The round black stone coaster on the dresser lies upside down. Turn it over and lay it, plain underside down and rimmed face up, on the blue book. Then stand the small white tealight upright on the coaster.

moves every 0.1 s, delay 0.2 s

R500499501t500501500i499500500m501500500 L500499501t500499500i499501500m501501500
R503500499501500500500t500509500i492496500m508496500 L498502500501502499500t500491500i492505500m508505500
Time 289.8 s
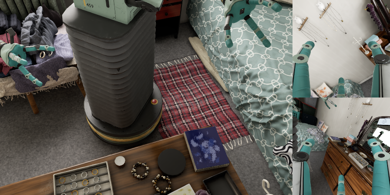C554 R401671413591507459458514410142t500418647i571541647m429541647e322636496 L578615393528507404407526474142t500582647i571459647m429459647e516569418

R508501497502501499500t500512500i490494500m510494500 L495507496504504497500t500488500i490506500m510506500
R513502494503502498500t500511500i491494500m509494500 L491514492507508495500t500489500i491505500m509505500
R516503493504502497500t500508499i491495499m509495499 L487521488511511492500t500493502i489506503m511506503
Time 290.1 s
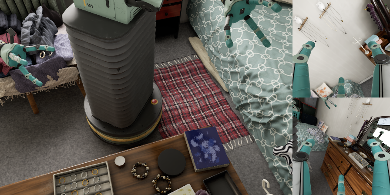C554 R401671413591507459458515410142t500421647i568540647m432540647e322636496 L577616393528507404407526475142t500579647i569461647m431461647e516569418

R518504491505502497500t500506500i491495500m509495500 L484526485513514491500t500502500i498501500m502501500
R522505489506503496500t500505500i491495500m509495500 L482529483515515489500t500502499
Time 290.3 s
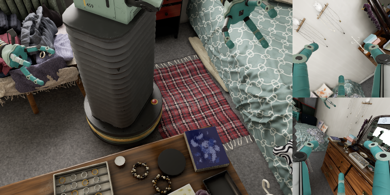C554 R403671412591507458458516411125t500430647i561535647m439535647e322637494 L576617392525510404407529479125t500571647i561465647m439465647e517569418

R526506487507503496500t500506500i490494500m510494500 L481530482515516489500t500500498
R527506486507504495500t500507500i490494500m510494500 L480530481516516489500t500493501i492505501m508505501
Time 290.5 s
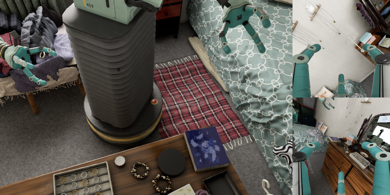C554 R406672411590506458457519412114t500434647i556532647m444532647e323638492 L574622389519515403407535487117t500569648i557467648m443467648e517569417

R529506485507504495500t500508500i490494500m510494500 L480530481516516489500t500479502i474515500m526515500
R529507485507504495500t500508500i490494500m510494500 L480530481516516489500t500501500i502499499m498499499
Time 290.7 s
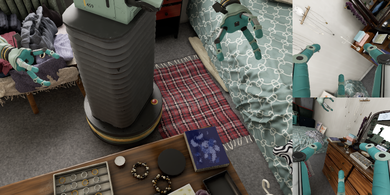C554 R409673409590506456456523413104t500437647i550529647m450529647e324640490 L571627386512522403409541498121t500570647i559466647m441466647e516571415

R530507484508504495500t500508500i490494500m510494500 L480530481516516489500t500506498
R530508484508504495500t500508500i490494500m510494500 L480530481515516489500t500511498
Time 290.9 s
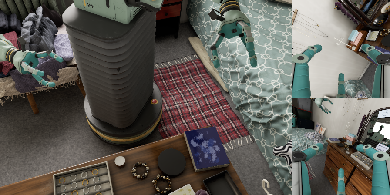C554 R414674406589505455455528415091t500442647i544526647m456526647e326642486 L567632383505530405412546510103t500563648i550471648m450471648e515573412

R530507484508504495500t500508500i490494500m510494500 L480530481515517489500
R530507485508504495500t500511500i495497500m505497500 L479530481515517489500
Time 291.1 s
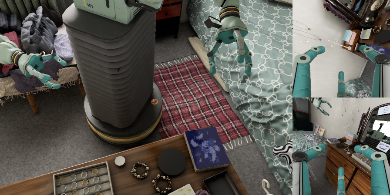C554 R418676403588505453454533417079t500447647i539522647m461522647e327645483 L564637380499538408416550521107t500565647i552470648m448470648e512577409

R530507485508504495500t500512500i495497500m505497500 L479530481516517489500e472528479
R530507485508504495500t500512500 L479530481516516489500e470530480
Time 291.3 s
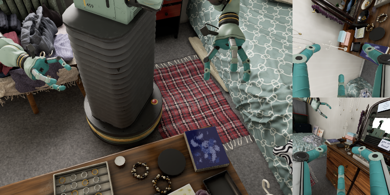C554 R423677401587505452454538420067t500452647i533519647m467519647e330648479 L561642377493546411421552533119t500568646i559466647m441466647e509580405

R530507485508504495500t500504499i493496498m507496498 L479530481516516489500
R530507485508504495500t500513496i481489493m519489493 L479530481515516489500
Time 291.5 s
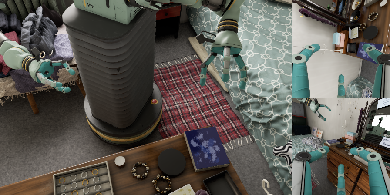C554 R428678398587505450453542423058t500459647i530517647m470517647e332652476 L557648373488554417428553545120t500568646i559466646m441466646e506584402

R529507484508504495500t500504499i496498499m504498499 L479530481515516488500
R529507484508504495500t500501501i505503502m495503502 L479530480515516488500
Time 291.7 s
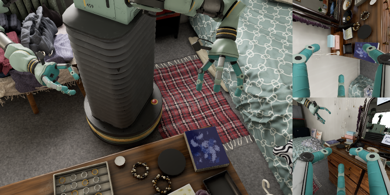C554 R433680395586505449453547426050t500465647i528516647m472516647e335656473 L554653370485562423436553555120t500568646i559466646m441466646e501589399

R530507484508504494500 L478530480516516488500
R530507485508504494500 L478530480516516489500
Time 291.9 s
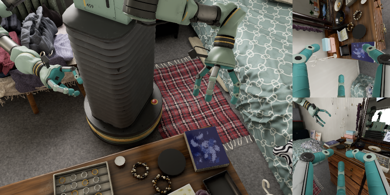C554 R437681393585505447453552429030t500471644i517510643m483510643e338660471 L551658367482569430444552565120t500568646i559466646m441466646e497594397

R530507485508504495500 L478530480516516489500
R530507485508504495500 L478530480515516489500
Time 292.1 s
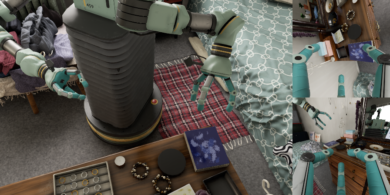C554 R442682390584505446453556432044t500468646i525514646m475514646e342665468 L547663364481576438454549574120t500568646i559466646m441466646e492600394

R529506485508504495500 L478530480515516489500
R528506485507504495500 L478531481515516489500
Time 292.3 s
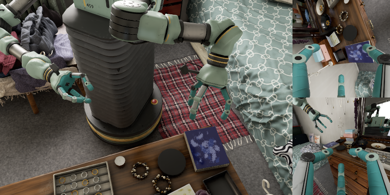C554 R447684387583505444453561436048t500467647i527516647m473516647e346671466 L544668361481582447463544582120t500568646i559466646m441466646e487606392

R526506486507504495500 L477531480515516489500
R526506487507504496500 L477531480515516489500
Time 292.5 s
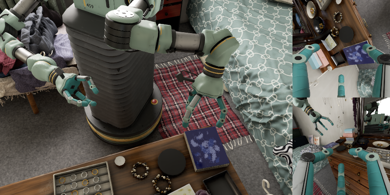C554 R452685384582505443454565439048t500467647i527516647m473516647e351676464 L541673358481588456473539588120t500568646i559466646m441466646e483612391

R524505488507504496500 L477530480515516489500e483535499
R522504489506503496500 L478531480515516488500
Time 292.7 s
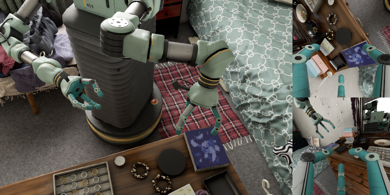C554 R456686382581505441454568443048t500467647i528516647m473516647e355680463 L537679355483592465484532593120t500568646i559466646m441466646e479618390

R520504490505503496500 L478533480515516489500
R518504491505503497500 L478538481515516489500
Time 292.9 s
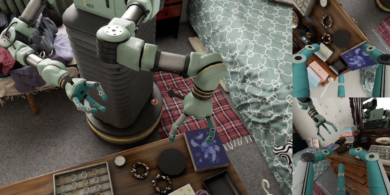C554 R460687380580506440455571447048t500467647i528516647m473516647e360685462 L534684351486596475494525597120t500568646i559466646m441466646e476624390

R516503493504503497500 L480542483513514490500
R513502494503502498500 L483545486511512492500
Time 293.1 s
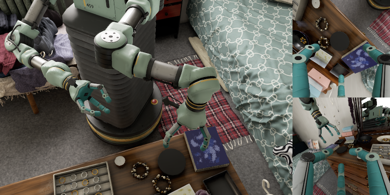C554 R463688378579506439455574450048t500467647i528516647m473516647e365687461 L531689348490598484504516599120t500568646i559466646m441466646e474629390

R511501496503501498500 L488543491507508494500
R509501496503501498500 L492539495504505497500
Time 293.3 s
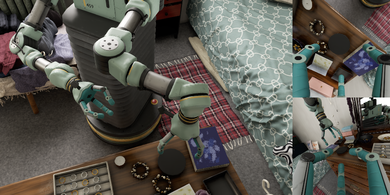C554 R466689376578507438456576452048t500467647i528516647m473516647e368690460 L528696345495600493513508599120t500568646i559466646m441466646e473636390

R508500498 L496528499502503498500
hold
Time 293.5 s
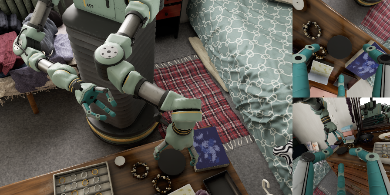C554 R468690375578507437456577454048t500467647i528516647m473516647e371691460 L526703343498600498518502598120t500568646i559466646m441466646e473642390

hold
hold
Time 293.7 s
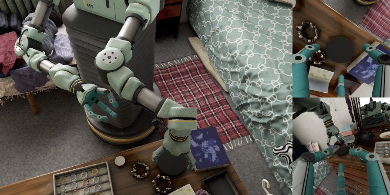C554 R469690374578507437457578455048t500467647i528516647m473516647e373692460 L525709343500600500520500598120t500568646i559466646m441466646e473647391

L499499501
hold
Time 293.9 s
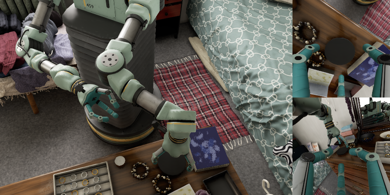C554 R470690374578507437457579456048t500467647i528516647m473516647e373692459 L525711343500600500521500598120t500568646i559466646m441466646e473648391

hold
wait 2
R500497503 L500496503
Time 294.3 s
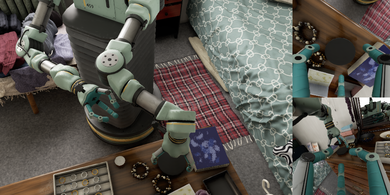C554 R470690374577507437457579456048t500467647i528516647m473516647e373692459 L525711343500600500521500598120t500568646i559466646m441466646e473648391

hold
R500497503
hold
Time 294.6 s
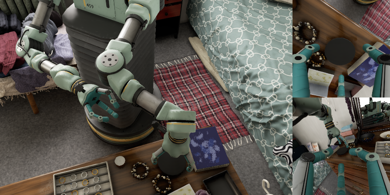C554 R470690374578507437457579456048t500467647i528516647m473516647e373692459 L525711343500600500521500598120t500568646i559466646m441466646e473648391

hold
L499506499
L498514496
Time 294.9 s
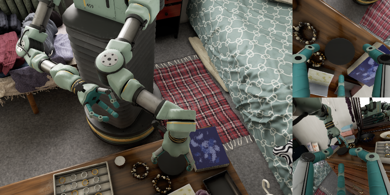C554 R470690374578507437457579456048t500467647i528516647m473516647e373692460 L525711343500600500521500598120t500568646i559466646m441466646e473648391

L498521496
L498523497
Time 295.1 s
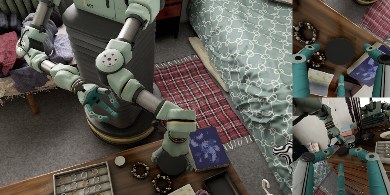C554 R470690374577507437457579456048t500467647i528516647m473516647e373692460 L525711343500600500521500598120t500568646i559466646m441466646e473648391

L499520499
L499516501
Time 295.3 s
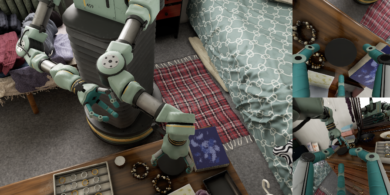C554 R470690374577507437457579456048t500467647i528516647m473516647e373692460 L524714342500600500521500598120t500568646i559466646m441466646e474651391

L499509501
hold
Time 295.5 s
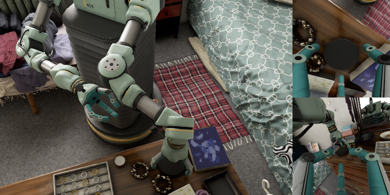C554 R470690374577507437457579456048t500467647i528516647m473516647e373692460 L524718341500600500521500598120t500568646i559466646m441466646e474654391

hold
hold
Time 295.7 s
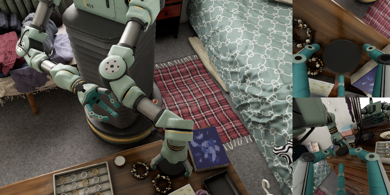C554 R470690374577507437457579456048t500467647i528516647m473516647e373693460 L524720341500600500521500598120t500568646i559466646m441466646e474656391

hold
L500499502499500500500t500490500i492504500m508504500
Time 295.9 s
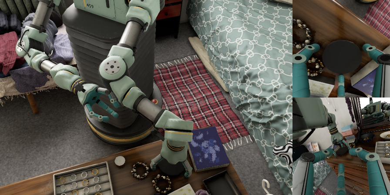C554 R470690374578507437457579456048t500467647i528516647m473516647e373693460 L524721341500600500521500598120t500568646i559466646m441466646e475656391

Lt500486500i489506500m511506500
Lt500488500i489506500m511506500
Li489506500m511506500
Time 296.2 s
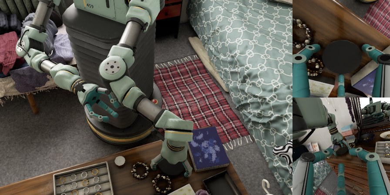C554 R470690374577507437457579456048t500467647i528516647m473516647e373692460 L524721341500600500521500598112t500563647i556468646m444468646e475656391

Lt500506500i496502500m504502500
Lt500499501i488507500m511507500
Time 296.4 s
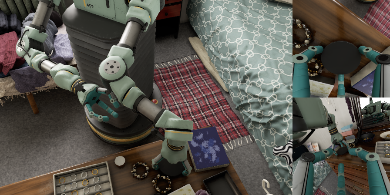C554 R470690374577507437457579456048t500467647i528516647m473516647e373692460 L524721341500600500521500598100t500557647i551470646m449471646e474656391

Lt500490501i481511499m519510499
Lt500486500i479512498m521511498
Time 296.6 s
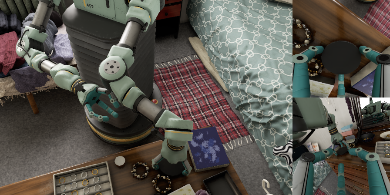C554 R470690374577507437457579456048t500467647i528516647m473516647e373692460 L524721341500600500521500598101t500560647i550471646m450472646e474656391

hold
hold
Rt500508500i492495500m508495500 L500489501
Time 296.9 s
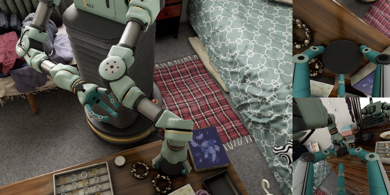C554 R470690374577507437457579456048t500467647i528516647m473516647e373692460 L524721341500600500521500598097t500560647i548473646m452473646e474656391

Rt500503499i495497498m505497498 L499479502499500501500
Rt500514495i482490492m518490492 L496464503497499503500e494472498
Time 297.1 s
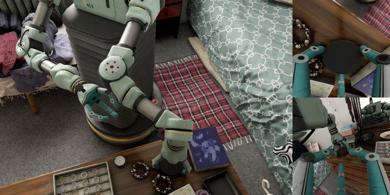C554 R470690374577507437457579456048t500468647i527516647m473516647e373692460 L524721341500600500521500598097t500559647i548473646m452473646e474656391

Rt500505500i495497500m505497500 L492454506495499505500
Rt500502501i499500502m501500502 L485454508492498509500
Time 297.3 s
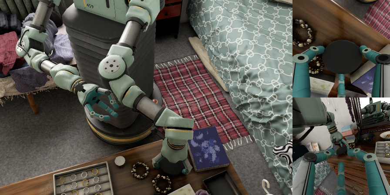C554 R470690374577507437457579456037t500472646i522513646m478513646e373693460 L524718341500600499521501598097t500559647i548473646m452473646e474655391

Rt500499503i503502504m497502504 L480461511488498513500
Rt500504499i495497498m505497498 L476469513486498516500
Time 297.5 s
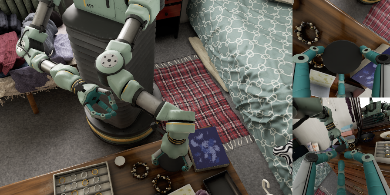C554 R470690374578507437457579456023t500478645i516509644m484509644e373692460 L523711342497600496520505598097t500559647i548473646m452473646e472649391

Rt500516493i481489489m519489489 L474474514485498517500
Rt500503499i497498499m503498499 L474475514484498517500
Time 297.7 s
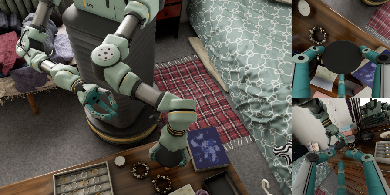C554 R470690374578507437457579456027t500477646i518511647m482511646e373692460 L519705343490599489518512598097t500559647i548473646m452473646e470643391

R502498501t500497502i506504503m494504503 L474476514484498517500
R508499495 L475477513485498516500
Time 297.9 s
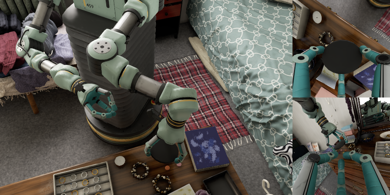C554 R470690374578507437457579456005t500486643i508505641m492505641e373692460 L515701345481596481516522596097t500559647i548473646m452473646e467638393

R517500488t500496502i507504503m493504503 L476479512486498515500
R528501478 L479482511488498514500
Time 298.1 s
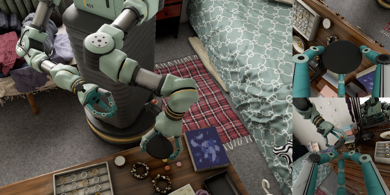C554 R470690374578507437457579456017t500482645i513508645m487508645e373692460 L510697346472592472512532594097t500559647i548473646m452473646e465634394

R536503471500501501500 L482484509490498512500m519511498
R540503467 L486487508492499510500
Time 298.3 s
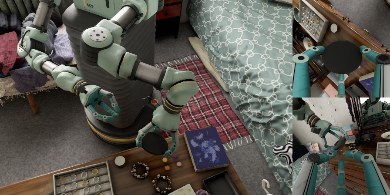C554 R473690372578507437457579456024t500480646i517510646m483510646e375692458 L506694348466587465508540591097t500559647i548473646m452473646e464629395

R540503468 L489489506493499507500
R536501471 L493493505
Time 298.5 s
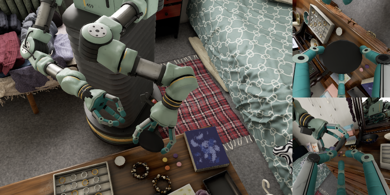C554 R479691367577507437457579456025t500479646i518510646m482510646e381690454 L504692349461583460504545589097t500560647i548473646m452473646e463626395

R531501476 L496495503498500502500
R524500481
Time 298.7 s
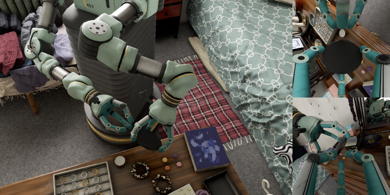C554 R485692361577508437457579456025t500479646i518510646m482510646e388686450 L502691349458579456502549587097t500560647i548473646m452473646e463624396

R517499486
R510498492
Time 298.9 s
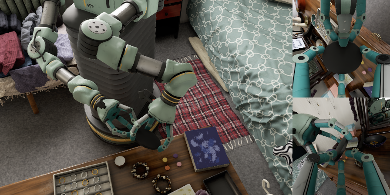C554 R490692357577507437456578456025t500479646i518510646m482510646e394682445 L501690350457579456501550587097t500560647i548473647m452473646e463623396

hold
hold
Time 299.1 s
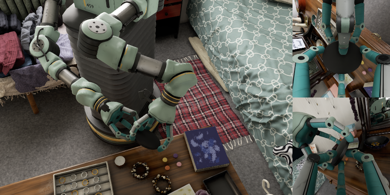C554 R493692355577508437456578456025t500479646i518510646m482510646e398678443 L501690350457578456501550587097t500560647i548473647m452473646e463623396

L499498502
Le500499500
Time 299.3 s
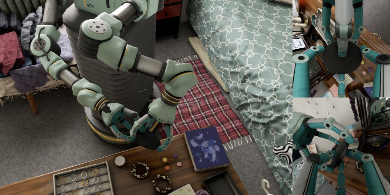C554 R494692354577508437456578456025t500479646i518510646m482510646e400676442 L501690350457579456501550587097t500560647i548473647m452473646e463623396

hold
hold
hold
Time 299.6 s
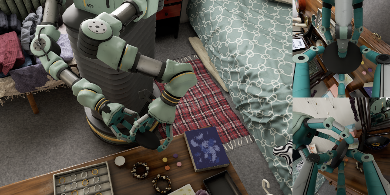C554 R494692354577508437456578456025t500479646i518510646m482510646e400676442 L501690350457579456501550587097t500560647i548473647m452473646e463623396

hold
hold
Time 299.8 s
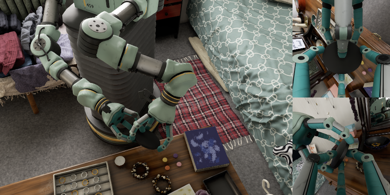C554 R494692354577508437456578456025t500479646i518510646m482510646e400676442 L501690350457579456501550587097t500560647i548473647m452473646e463622396

R500498504 Li481512498
hold
hold
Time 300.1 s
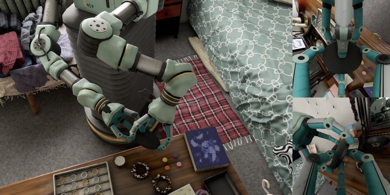C554 R494692354577508437456578456025t500479646i518510646m482510646e400676442 L501690350457579456501550587097t500560647i548473647m452473646e463622396

hold
hold
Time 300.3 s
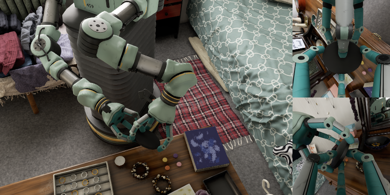C554 R494692354577508437456578456025t500479646i518510646m482510646e400676442 L501690350457579456501550587097t500560647i549474647m452474647e463622396

R499498503499500499500t500505500i496498500m504498500
hold
Ri496497500m504498500
R500498503t500505500i496497500m504497500
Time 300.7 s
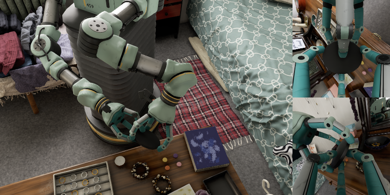C554 R494692354577507437456578456024t500480646i517510647m483510647e400676442 L501690350457579456501550587097t500560647i549474647m452474647e463622396

Rt500499500i496497500m504497500
Rt500499500i495498500m504497500
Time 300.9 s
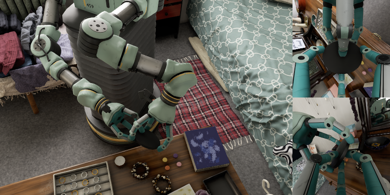C554 R494692354577507437457578456018t500483647i515509647m485509647e400677442 L501690350457579456501550587097t500560647i549474647m452474647e463622396

Ri495498500m505497500
Ri495497500m505497500
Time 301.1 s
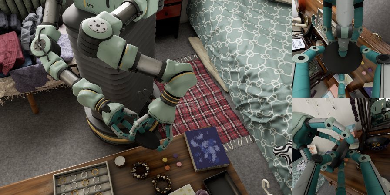C554 R494692354577507437457578455014t500484647i513507647m487507647e400677442 L501690350457579456501550587097t500560647i549474647m452474647e463622396

Ri495497500m505497500
Ri495497500m500500499
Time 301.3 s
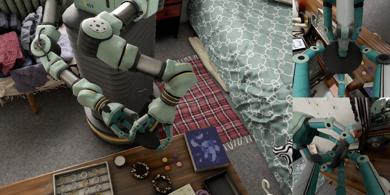C554 R494692354577507437457578456011t500483647i510506647m490506647e400677442 L501690350457579456501550587097t500560647i549474647m452474647e463622396

Rt500507497i493496495m507496495 Lm518512498
R500497503500499500500t500513494i487492490m514491490
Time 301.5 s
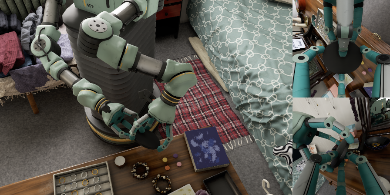C554 R494692354577507437457578456008t500482647i508505647m492505647e400677442 L501690350457579456501550587097t500560647i549474647m452474647e463622396

Rt500518491i482488485m521488486
Rt500516492m519489486
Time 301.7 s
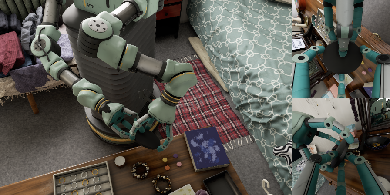C554 R494692354577507437457578456006t500483647i506504647m492505647e400677442 L501690350457579456501550587097t500560647i549474647m452474647e463622396

Ri482489486
hold
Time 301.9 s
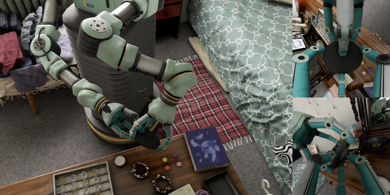C554 R494692354577507437457578455003t500485646i505504646m494504646e400676442 L501690350457579456501550587097t500561647i549474647m452475647e463622396

Lt500489500i486508499m514508499
L500499501499500500500t500496500i495503500m505503500
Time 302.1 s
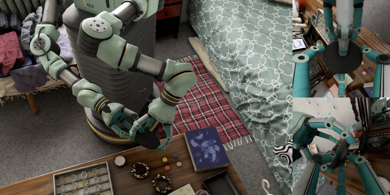C554 R494692354578507437457578455003t500485646i505504646m494504645e400675441 L501690350457579456501550587097t500561647i549474647m452475647e463622396

Lt500501500i501500500m499500500
Lt500502500i502499500m498499500
L501498502t500503500i502498500m497498500
L503494504t500504500i503498500m496498500
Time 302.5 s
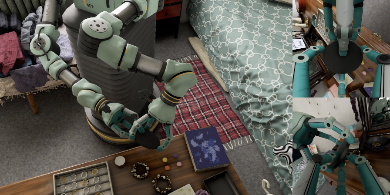C554 R494692354578507437457578455003t500485646i505504646m494504645e400675441 L501690350456578456501550587099t500562647i550474646m451474647e463622396

L505489507t500509500i510493500m490493500
Rm518489487 L510480512t500505500i508494500
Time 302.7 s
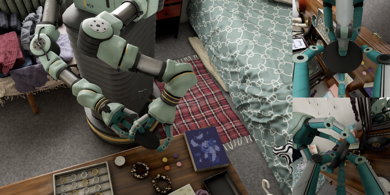C554 R494692354578507437457578455003t500485646i505504646m494504645e400675441 L501690350456578455501550587102t500564647i551473646m450474647e463622396

R500498503498500501500 L513474516t500502500m494495500
R500498503492500507500 L515472517i501498500
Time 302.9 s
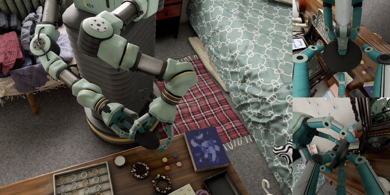C554 R494692354578507437457578455003t500485646i505504646m494504645e400675441 L502689350456578455501550586110t500567647i554471647m446471647e464621396

R500498503482499514500 L513475515t500499500
R500498503470498524500 L509482511m500499500
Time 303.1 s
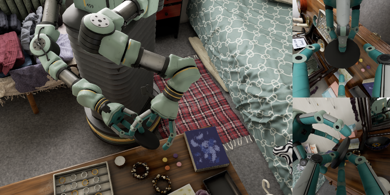C554 R494692354578507437457578455003t500485646i505504646m494504645e400675441 L504686352457578455501550586121t500570647i559467647m441467647e465617396

R500498502459496533500
R499498502451496540500
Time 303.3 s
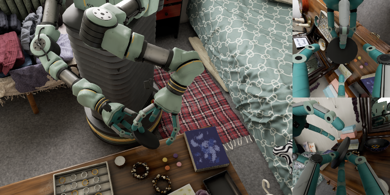C554 R494692355577507437453572450003t500485646i505504646m494504645e400676442 L506682355457578455501550586121t500569647i560466647m441467647e467612397

R500498502446495545500
R500498502444495547500
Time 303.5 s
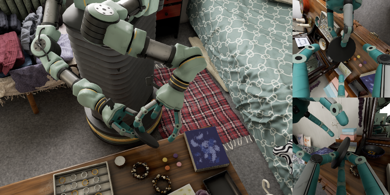C554 R494692355577506437444553436003t500485646i505504646m494504645e400677442 L507680356456578455501550586121t500569647i560466647m441466647e468610397

R500498502443495547500
R500498502442495547500
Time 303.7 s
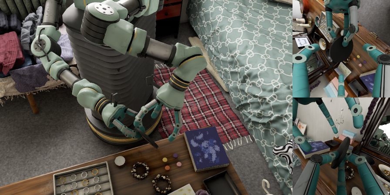C554 R494692355577506437437519424003t500485646i505504646m494504645e400677442 L507680356456578455501550587121t500569647i560466647m441466647e468610397

R500498502442495547500
R499498502442496548500
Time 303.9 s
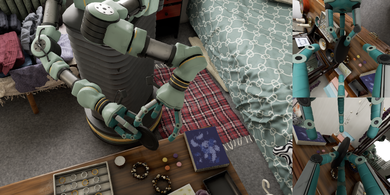C554 R494692355578507437440478423003t500485646i505504646m494504645e400677442 L507680356456578455501550587121t500569647i560466647m441466647e468610397

R499498502442496548500
R499498502442496548500
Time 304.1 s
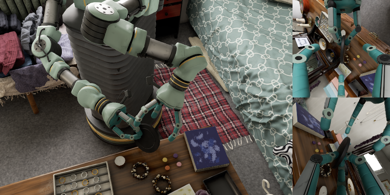C554 R494692355578506437452441435003t500485646i505504646m494504645e400678443 L507680356456578455501550587121t500569647i560466647m441466647e468610397

R499498502443495547500 L499499501
R500498502445495546500 L497503499
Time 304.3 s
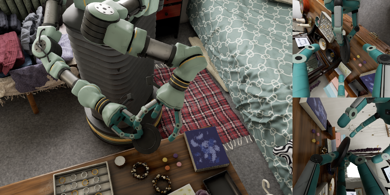C554 R494692355577507437472414457003t500485646i505504646m494504645e400679443 L507680356456578455501550587121t500569647i560466647m441466647e468610397

R500498501448495543500 L494509496
R499498501456496536500 L489517492
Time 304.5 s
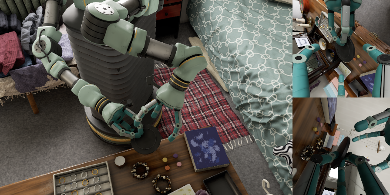C554 R494692355577506437497401487003t500485646i505504646m494504645e400679443 L507680356456578455501550587121t500569647i560466647m441466647e468610397

R499498501466497528500 L486523489
R499498502479499518500 L485525488
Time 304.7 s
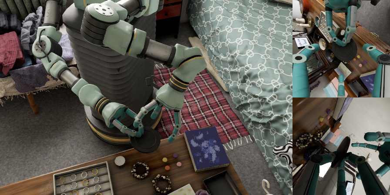C554 R494692355577507437521404516003t500485646i505504646m494504645e400679443 L507681355456578455501550586121t500569647i560466647m441466647e468611397

L486524488
R500498502495500504500 L488519491
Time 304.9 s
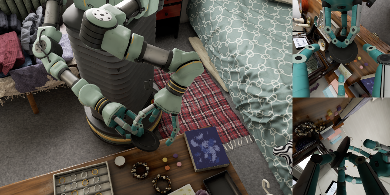C554 R494692355578507437537414536003t500485646i505504646m494504645e400679443 L505684353456578455501550587121t500569647i560466647m441466647e466615396

L491514494
hold
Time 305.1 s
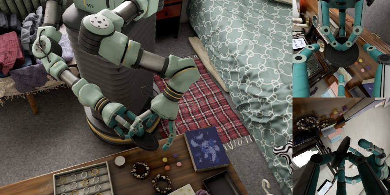C554 R494692355577507437543421543003t500485646i505504646m494504645e400679443 L502688351457578456501550587121t500569647i560466647m441466647e464620396

hold
hold
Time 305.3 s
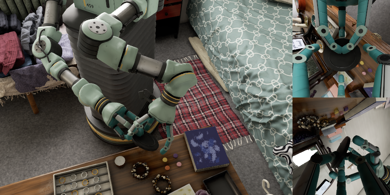C554 R494692355577507437544422545003t500485646i505504646m494504645e400679443 L501691350456578456501550587121t500569647i560466647m441466647e463624396

hold
hold
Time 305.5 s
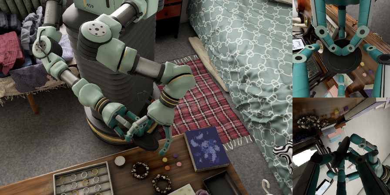C554 R494692355577507437544422545003t500485646i505504646m494504645e400679443 L500692349456578455501550587121t500569647i560466647m441466647e462625396

hold
hold
R499498501
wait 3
L499498501t500496500i496502500m503502500
L499498500t500488500i490506500m510505500
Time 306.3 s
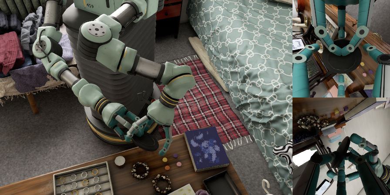C554 R494692354577507437543422545003t500485646i505504646m494504645e401679443 L500692349456578455501550587121t500569647i560466647m441466647e462625396

Li490506500m510505500
Lt500491500i490506500m510505500
Lt500506500i490506500m510506500
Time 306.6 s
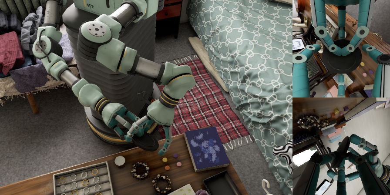C554 R494692354577507437543422545003t500485646i505504646m494504645e401679443 L500692349456578455501550586113t500564647i556468647m444468647e462625396

Lt500502500i496502500m503502500
Lt500494501i489506500m509505500
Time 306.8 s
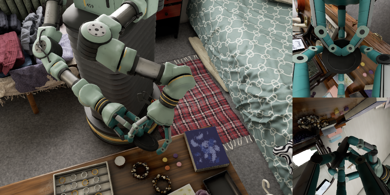C554 R494692354577507437543422545003t500485646i505504646m494504645e401679443 L500692349457578455501550587101t500560647i551471647m450471647e462625396

Lt500485500i481510498m518509498
Lt500485500i479511498m520510498
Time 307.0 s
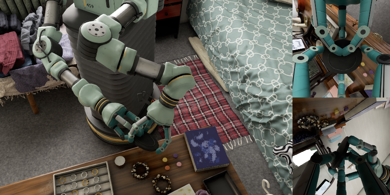C554 R494692354577507437543422545003t500485646i505504646m494504645e401679443 L500692349456578455501550586101t500564647i549473647m451473647e462625396

Li479511498
Rt500511494i486491490m514491490
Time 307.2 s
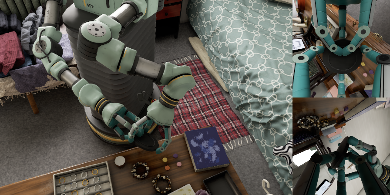C554 R494692354577507437543422545003t500485646i505504646m494504645e401679443 L500692349456578455501550586098t500561647i548473647m452474647e462625396

Rt500504498i495497497m505497497 L500498502501500499500
Rt500499500i501500500m499500500 L500498503m520510498
Rt500498500i502501500m498501500
Rt500497500i503501500m497501500
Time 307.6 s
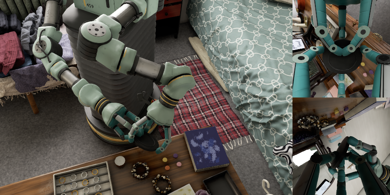C554 R494692354577507437543422545004t500485646i506504646m494504645e401679443 L500692349457578455501550587097t500561647i548473647m452474647e462625396

Rt500496500i503502500m497502500
R498498503t500488500i516509500m485508500
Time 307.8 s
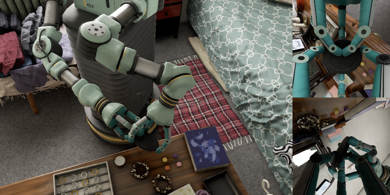C554 R494692354577507437543422545007t500483646i507505646m493505646e401679443 L500692349457579456502549587097t500561647i548473647m452474647e462625396

R491497509i521511499m481510500
R482496517t500494500i515508500m486507501
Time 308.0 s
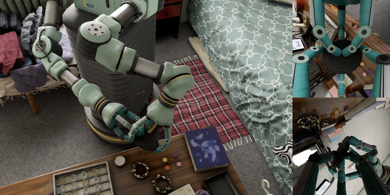C554 R494692354577507437543422545010t500481646i508506646m491506646e400679443 L500692349457579456502549587097t500561647i548473647m452474647e461625396

R469495527i506503501m494503501
R459494535
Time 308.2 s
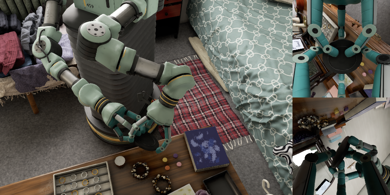C554 R493692355577507437543422545031t500473646i518511646m482511646e400679443 L500692349457579456502549587097t500561647i548473647m452474647e461625396

R452494541 Lm520509498
R449494545i499499500e434496523 L501498502
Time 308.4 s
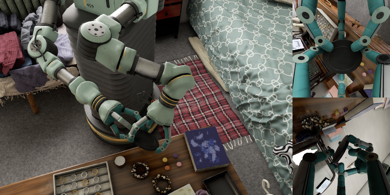C554 R491692357577507437544422545041t500471646i525515646m476514646e393679444 L500692349457579456502549587097t500561647i548473647m452474647e462625396

R448493547 L510499502502500498500
R449491548 L521501503505500495500
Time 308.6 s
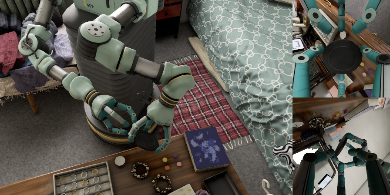C554 R482691364577507437544422545041t500472646i525515647m476514647e383679447 L500692349457579456502549587097t500561647i548473647m452474647e462625396

R451491547 L537502503509500491500e518503490
R454491545 L550504504512500488500
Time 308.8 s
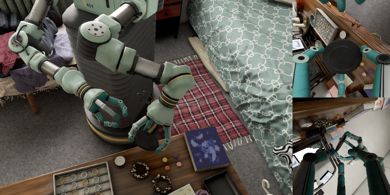C554 R476691369577507436544422544040t500472646i524514647m476514647e373678450 L500692349457579456502549587097t500561647i548473647m452474647e462625396

R459492540 L561505505514500485500
R465493534 L566506505516499484500
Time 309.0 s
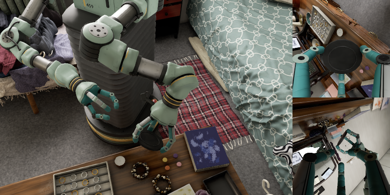C554 R466689378577507436544422544040t500472646i524514647m476514647e363677455 L505693350460583460504545589097t500561647i548473647m452474647e465626395

R473494527 L569507506517499483500
R479495521 L570507505517500482500i479511498m521508498
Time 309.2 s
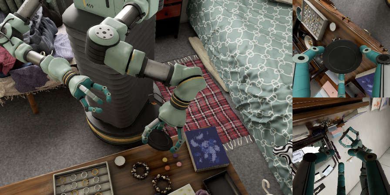C554 R459688384577507436544422544040t500472646i524514647m476514647e355676460 L514694351466588466507538592097t500561647i548473647m452474647e470626392

R487496514 L571507506517500482500
L569509506517500483500
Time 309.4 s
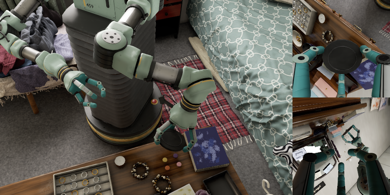C554 R454687389577507437544422544040t500472646i524514647m476514647e350675465 L525696351475593475509529595097t500561647i548473647m452474647e475629390

L562516505515500485500
L551525505512500487500e531532494
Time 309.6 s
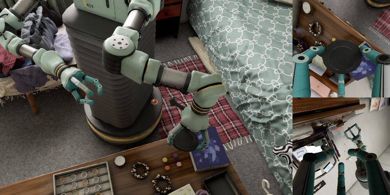C554 R451687392577507437544422545040t500472646i524514647m476514647e347675467 L537697352484597484512518598097t500561647i548473647m453473647e482632388

L534531504508500491500e522533497
L519533503504500494500
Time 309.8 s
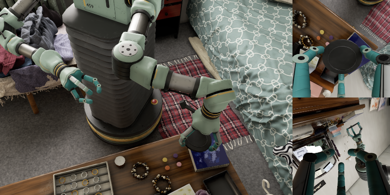C554 R450687392577507437544422545040t500472646i524514647m476514647e347675468 L548700353492599493513508599097t500561647i548473647m453473647e488637386

L509528502
L503522502
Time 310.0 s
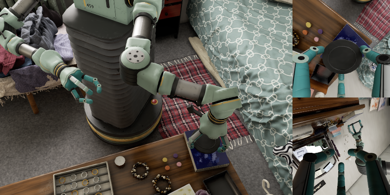C554 R451687392577507437544422545040t500472646i524514647m476514647e347675468 L555705354498600499513501599097t500561647i548473647m453473647e493641385

L501513502
hold
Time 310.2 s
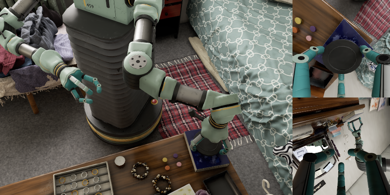C554 R451687392577507437543422545040t500472646i524514647m476514647e347675468 L557709354500600500513500599097t500560647i548473647m453473647e494646385

L500501502500500500500
hold
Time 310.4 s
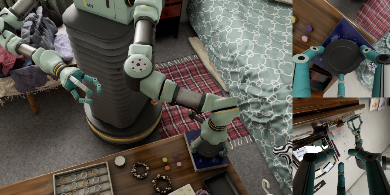C554 R450687392577507437543422545040t500472646i524514647m476514647e347675468 L557713354500600500513500599097t500560647i548473647m453473647e494649385

hold
Li478510498
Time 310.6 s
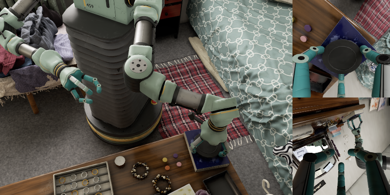C554 R450687392577507437543422545040t500472646i524514647m476514647e347675468 L557714355500600500513500599097t500560647i548473647m453473647e494649386

Lt500491501i483508499m516507499
L499498500t500497500i494503500m505502500
L499498499499500500500t500501500i501500500m499500500
Lt500502500i502499500m498499500
Lt500503500i503499500m498498500
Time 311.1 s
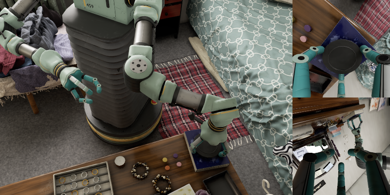C554 R450687392577507437543422545040t500472646i524514647m476514647e347675468 L557714354500600501513499599099t500561647i549472647m452473647e494649386

L499494501t500504500i503498500m497498500
L499490501t500506500i508495500m491495500
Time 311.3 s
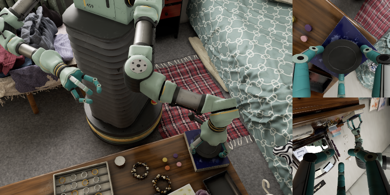C554 R450687392577507437543422545040t500472646i524514647m476514647e347675468 L557714354500600500513500599102t500563647i550471647m451472647e494649386

L499483501t500504500m492495500
L500479501t500501500i505497500
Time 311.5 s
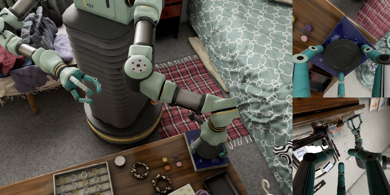C554 R450687392577507437543422545040t500472646i524514647m476514647e347675468 L557713354500600500513500599106t500565647i552470647m449471647e494649386

L500477501
L500478501
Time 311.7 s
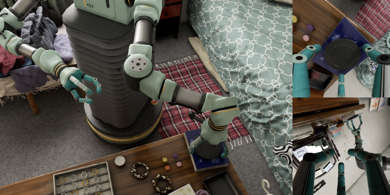C554 R450687392577507437543422545040t500472646i524514647m476514647e347675468 L557711354500600500513500599117t500568647i557467647m443467647e494648385

L499484502
hold
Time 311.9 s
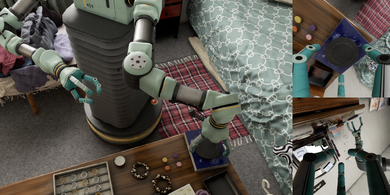C554 R450687392577507437543422545040t500472646i524514647m476514647e347675468 L557708354500600500513500599118t500567647i558467647m442467647e494645385

hold
L500497501
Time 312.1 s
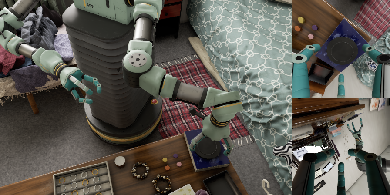C554 R450687392577507437543422545040t500472646i524514647m476514647e347675468 L557705354500600500513500599118t500567647i558467647m442467647e494643385

hold
hold
L491490500500501502500t500495500i497501500m503502500
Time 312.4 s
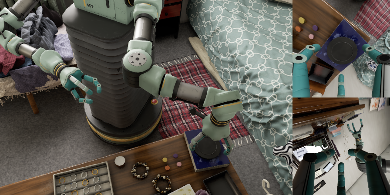C554 R450687392577507437543422545040t500472646i524514647m476514647e347675468 L557705354500600500513500599118t500567647i558467647m442467647e494643385

L480482499499503505500t500487500i490505500m510506500
L463476496498505509500
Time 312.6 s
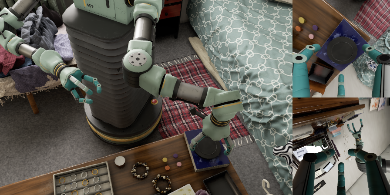C554 R450687392577507437543422545040t500472646i524514647m476514647e347675468 L557705354500600500513500599117t500567647i558467647m442467647e494643385

L449475495498507512500i490506500m510505500
L438480493498509515500t500497500i490506500m510506500
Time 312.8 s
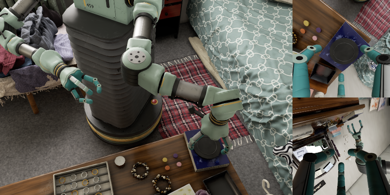C554 R451687392577507437543422545040t500472646i524514647m476514647e347675468 L554702353497600499515501599104t500559647i553469647m448470647e493641385

L431487492498510516500t500497500i490506500m510506500
L429493492497511517500t500495500i490506500m510506500
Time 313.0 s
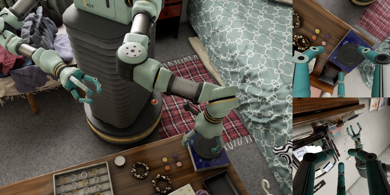C554 R450687392577507437543422545040t500472646i524514647m476514647e347675468 L545698352491600498519503598093t500554647i547472647m453473647e490636386

L428496492497511518500t500493500i490506500m510506500e477483508
L427498492497511518500t500492500i496503500m505503500e479484508
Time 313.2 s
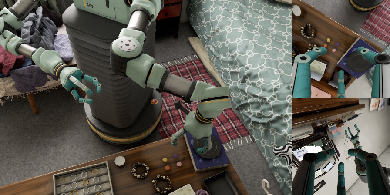C554 R450687392577507437543422545040t500472646i524514647m476514647e347675468 L534697351482598498524506597082t500553647i541476647m459476647e486632387

L427498491497511518500t500489500i495503500m505503500e481490507
L427498491497510518500t500498499i497502499m503502499e481495507
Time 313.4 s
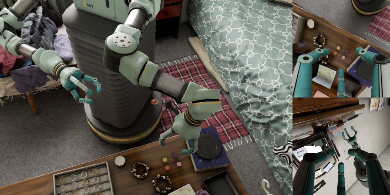C554 R450687392577507437543422545040t500472646i524514647m476514647e347675468 L523697349473596497529511595071t500549647i536479647m465480647e481629388

L427499491497510518500t500494498i489506497m511506497e483498506
L428504492497510518500t500498500i499500500m501501500
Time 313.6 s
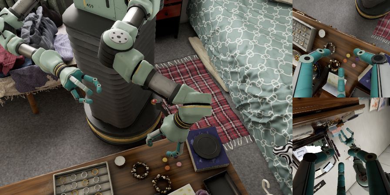C554 R450687392577507437543422545040t500472646i524514647m476514647e347675468 L511696347463593498533515593064t500542647i534480647m466481647e478626389

L431510492497510517500t500492499i494503499m507504499
L439519493497509515500t500499501i504498501m496497501
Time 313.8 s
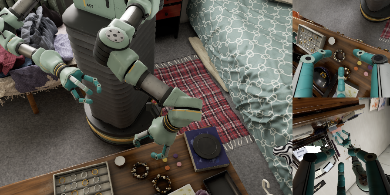C554 R450687392577507437543422545040t500472646i524514647m476514647e347675468 L499697345454589499536520591055t500541646i529483645m471484645e475626390

L449526495498507513500t500498501
L462529496498505510500t500500501m495497501
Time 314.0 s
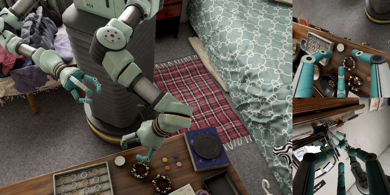C554 R450687392577507437543422545040t500472646i524514647m476514647e347675468 L488698344447585500539525589052t500537646i529483646m472484646e473626391

L473527498499504507500t500499500
L484519499
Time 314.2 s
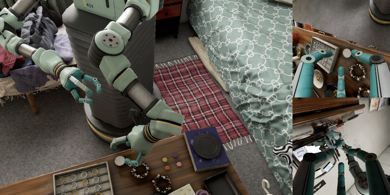C554 R450687392577507437543422545040t500472646i524514647m476514647e347675468 L480703343441581501541528587056t500538647i531482646m470482646e471630391

hold
hold
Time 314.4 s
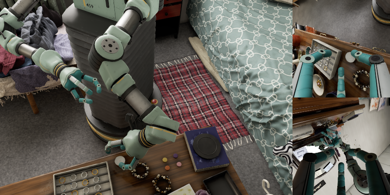C554 R450687392577507437543422545040t500472646i524514647m476514647e347675468 L476707342438578502542530586057t500537647i532482646m468481647e470634391

hold
hold
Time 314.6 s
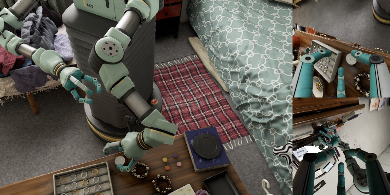C554 R450687392577507437543422545040t500472646i524514647m476514647e347675468 L475709342437578503542531585057t500537647i532482646m468481647e470636391

L500506503499500500500
L500513504
L499520504
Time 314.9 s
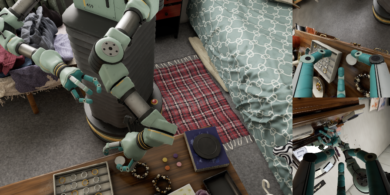C554 R450687392577507437543422545040t500472646i524514647m476514647e347675468 L474709342437578503542531585057t500537647i532482646m468481647e470636391

L499521503
L500518502
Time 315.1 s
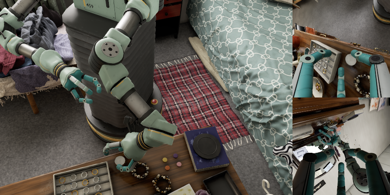C554 R450687392577507437543422545040t500472646i524514647m476514647e347675468 L474711342437578502542531585057t500537647i532482646m468481647e470638391

L500514501
hold
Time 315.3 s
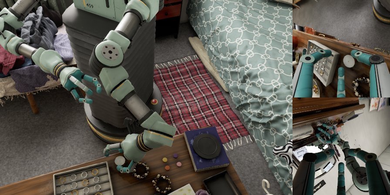C554 R450687392577507437543422545040t500472646i524514647m476514647e347675468 L474714343437578502542531585057t500537647i532482646m468481647e470641391

L500503501
hold
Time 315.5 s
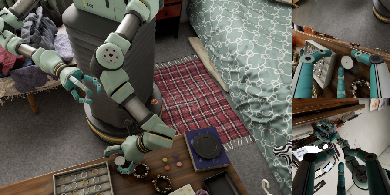C554 R450687392577507437543422545040t500472646i524514647m476514647e347675468 L474717343437578502542531585057t500537647i532482646m468481647e470643391

L500499502
hold
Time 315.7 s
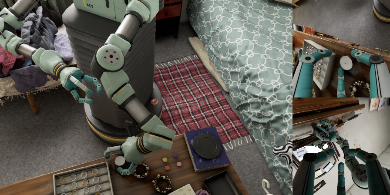C554 R450687392577507437543422545040t500472646i524514647m476514647e347675468 L474718343437578502542532585057t500537647i532482646m468481647e470644391

hold
Lt500496500i497502500m504502500
L501498501t500488500i490505500m511506500
Lt500488500i490505500
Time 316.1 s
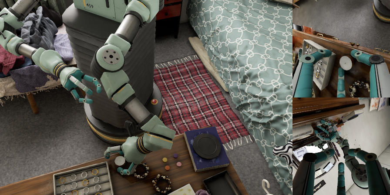C554 R450687392577507437543422545040t500472646i524514647m476514647e347675468 L474718343437578502542532585057t500537647i532482646m468481647e470644391

Lt500488500i490505500m511507500
Lt500499499i496503500m502502499
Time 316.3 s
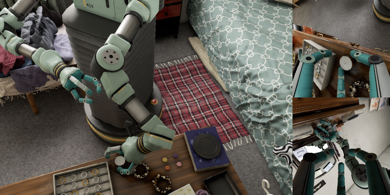C554 R450687392577507437543422545040t500472646i524514647m476514647e347675468 L474718343437578502542532585050t500533647i529483646m471483647e470644391

Lt500496498i498501499m505506497
Lt500493496i496503497m509509494
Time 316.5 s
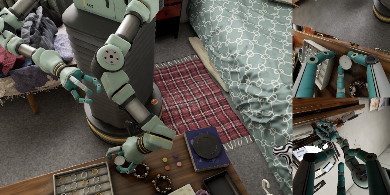C554 R450687392577507437543422545040t500472646i524514647m476514647e347675468 L475718343437578502542532585039t500527648i523487646m476484648e470644391

Li495503497
Lt500490497i495503498m509509496
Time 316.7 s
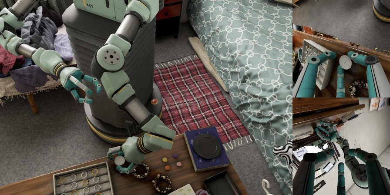C554 R450687392577507437543422545040t500472646i524514647m476514647e347675468 L475718343437578502542532585038t500528647i521488646m476484647e470644391

hold
Lm507510497
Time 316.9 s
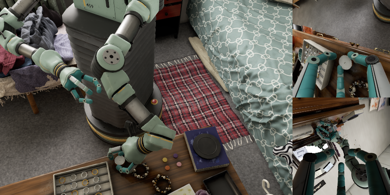C554 R450687392577507437543422545040t500472646i524514647m476514647e347675468 L475718343437578502542532585034t500527646i518490644m478484646e470644391

Lm507511497
L500497501500499501500
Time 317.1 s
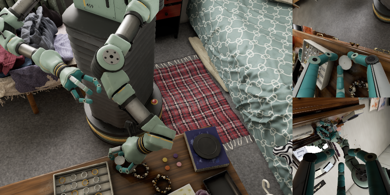C554 R450687392577507437543422545040t500472646i524514647m476514647e347675468 L475718343437578502542532585032t500527647i516491643m478483646e470644391

L502489498500497501500
L505478495500495500500
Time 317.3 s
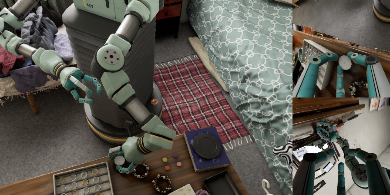C554 R450687392577507437543422545040t500472646i524514647m476514647e347675468 L475718343437578502542532585032t500526647i515491643m478483647e470644391

Re501502500 L511463492500492500500t500492497m507512496e504475498
L518452490500488500500
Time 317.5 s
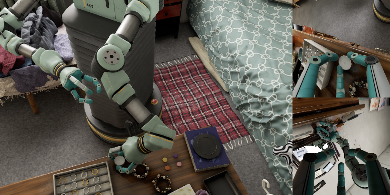C554 R450687392577507437543422545040t500472646i524514647m476514647e347675468 L475718342437577502541532586032t500526647i515491643m477483647e471643391

L530454494500483500500
L541462499500478500500
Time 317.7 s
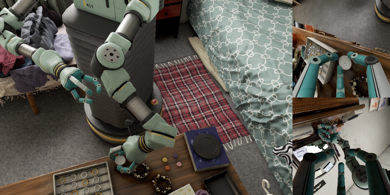C554 R450687392577507437543422545040t500472646i524514647m476514647e347675468 L476713341437578499538532587032t500526647i515491643m477483647e471640391

L550476506500476500500
L554487510500475500500
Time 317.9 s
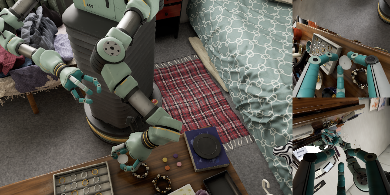C554 R450687392577507437543422545040t500472646i524514647m476514647e347675468 L479706339437577494531532590032t500527647i515491643m477484647e472634391

L556494513500474500500
L558497515501474499500
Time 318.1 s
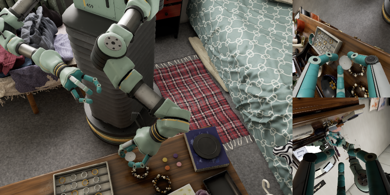C554 R450687392577507437543422545040t500472646i524514647m476514647e347675468 L487701339438578486519532593032t500527647i515491643m477484647e473631390

L558498516501474499500
L558498516501475499500
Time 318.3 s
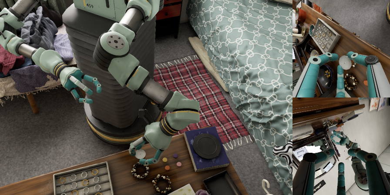C554 R450687392577507437543422545040t500472646i524514647m476514647e347675468 L496700341441578478506532595032t500527647i515491643m477484647e475630390

L558499516500474500500e522504493
L557499516500474500500
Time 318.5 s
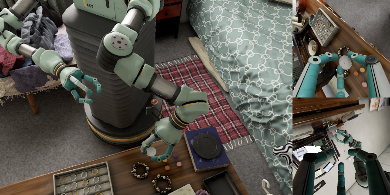C554 R450687392577507437543422545040t500472646i524514647m476514647e347675468 L505700343445578470492531595032t500527647i515491643m477484647e478630389

L557499516500474500500m507513496
L557498516500474499500
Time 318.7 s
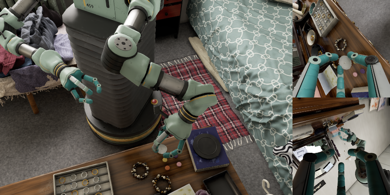C554 R450687392577507437543422545040t500472646i524514647m476514647e347675468 L512700344449578465483531594032t500527647i515491643m477484647e481630388

L557498515500474499500
L556499515500475499500
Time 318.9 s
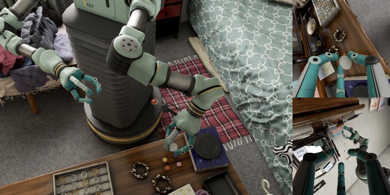C554 R450687392577507437543422545040t500472646i524514647m476514647e347675468 L524700347455578456466531589032t500527647i515491643m477484647e485631387

L554504514500476500500
L549509513500477500500
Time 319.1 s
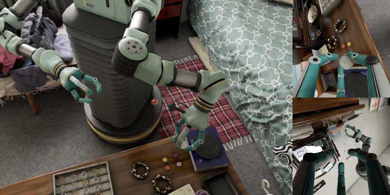C554 R451687392577507437543422545040t500472646i524514647m476514647e347675468 L533700349462578450454531583032t500527647i515491643m476485647e489632386

L542516511500480500500
L534519508500484499500
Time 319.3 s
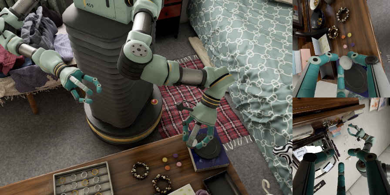C554 R450687392577507437543422545040t500472646i524514647m476514647e347675468 L542701351469578446443531576032t500527647i515491643m476485647e493635385

L525519506500488499500
L517516504500492499500
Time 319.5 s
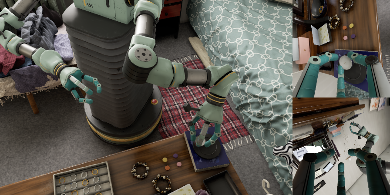C554 R451687392577507437543422545040t500472646i524514647m476514647e347675468 L549703353476578443435530569032t500527647i515491643m476485647e496639385

L510510504500495500500
hold
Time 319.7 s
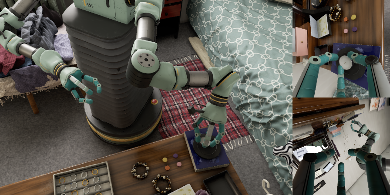C554 R450687392577507437543422545040t500472646i524514647m476514647e347675468 L554707353480579441430531564032t500527647i515491643m476485647e498644385

hold
hold
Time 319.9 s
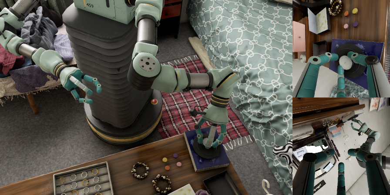C554 R450687392577507437543422545040t500472646i524514647m476514647e347675468 L556709354483579441428531562032t500527647i515491643m476485647e499647385

L500499500t500493498m506507497
L500499499500500499500t500498499m502503499
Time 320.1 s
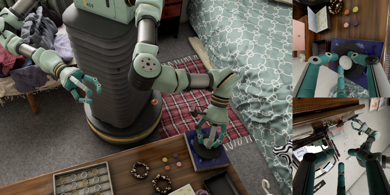C554 R450687392577507437543422545040t500472646i524514647m476514647e347675468 L557709354483579440427531561032t500527647i515491643m476485647e499647385

Lt500501500i501500500m499500500
L500497499t500502500i502499500m498500500
L500491500t500503500i504498500m497499500
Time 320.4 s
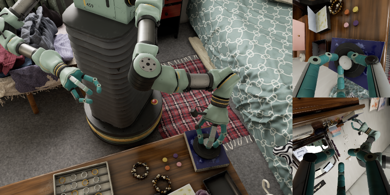C554 R450687392577507437543422545040t500472646i524514647m476514647e347675468 L557709354483579441427531561032t500527647i515491643m476484647e499647385

L500482501t500504500i504497500m496498500
L500469505t500512500i514491503m490495500
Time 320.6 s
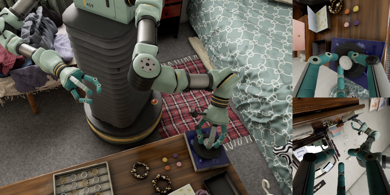C554 R450687392577507437543422545040t500472646i524514647m476514647e347675468 L557709354484579441427531561035t500529647i516491643m475483647e499647385

L501458509t500515500i519489503m487494500
L503451516i518490503
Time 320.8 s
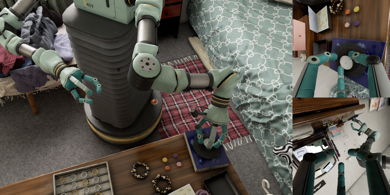C554 R451687392577507437543422545040t500472646i524514647m476514647e347675468 L557708353484579441427531561039t500531647i518490643m473483647e499646385

L506449521e509448502
L507451524e510448504
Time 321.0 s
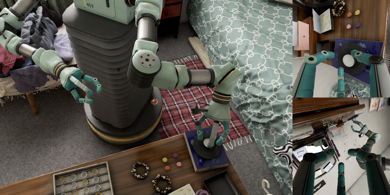C554 R451687392577507437543422545040t500472646i524514647m476514647e347675468 L557702354484579441427531561057t500540647i527484646m467480647e499641385

L506456523
L505462520
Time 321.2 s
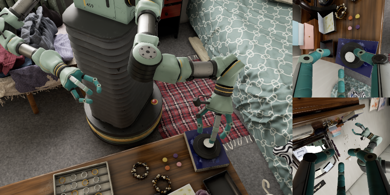C554 R450687392577507437543422545040t500472646i524514647m476514647e347675468 L558694357484579440427531561072t500545647i537479647m462477647e499633385

L504469517i501499500
L502479511
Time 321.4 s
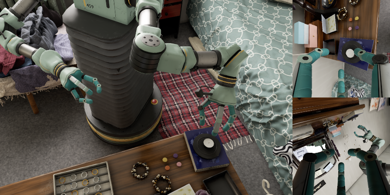C554 R450687392577507437543422545040t500472646i524514647m476514647e347675468 L559687360484579440427531561074t500545647i538478647m461477647e501625385

L501488507
hold
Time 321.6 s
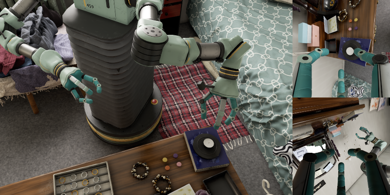C554 R450687392577507437543422545040t500472646i524514647m476514647e347675468 L560682363484579440427531561074t500545647i538478647m461477647e502619386

hold
hold
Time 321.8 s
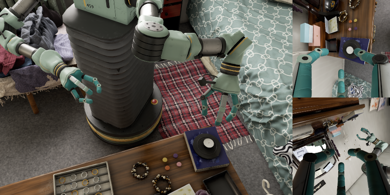C554 R450687392577507437543422545040t500472646i524514647m476514647e347675468 L560680364484579441427531561074t500546647i539477647m461477647e503617387

hold
hold
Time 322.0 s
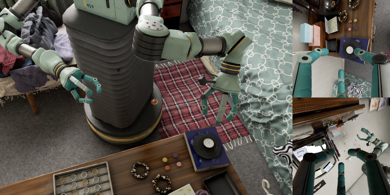C554 R450687392577507437543422545040t500472646i524514647m476514647e347675468 L560680365484579441427531561074t500546647i539477647m461477647e503617387

hold
hold
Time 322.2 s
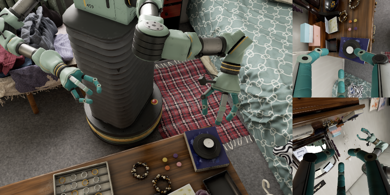C554 R450687392577507437543422545040t500472646i524514647m476514647e347675468 L560680365484579441427531561074t500546647i539477647m461477647e503617387

hold
hold
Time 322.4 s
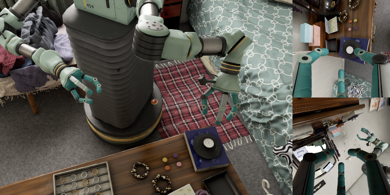C554 R450687392577507437543422545040t500472646i524514647m476514647e347675468 L560680365484579441427531561074t500546647i539477647m461477647e503617387

hold
hold
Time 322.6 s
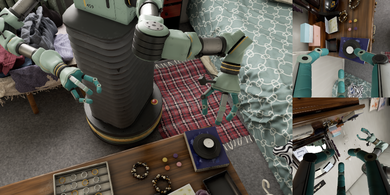C554 R450687392577507437543422545040t500472646i524514647m476514647e347675468 L560680365484579441427531561074t500546647i539477647m461477647e503617387

done
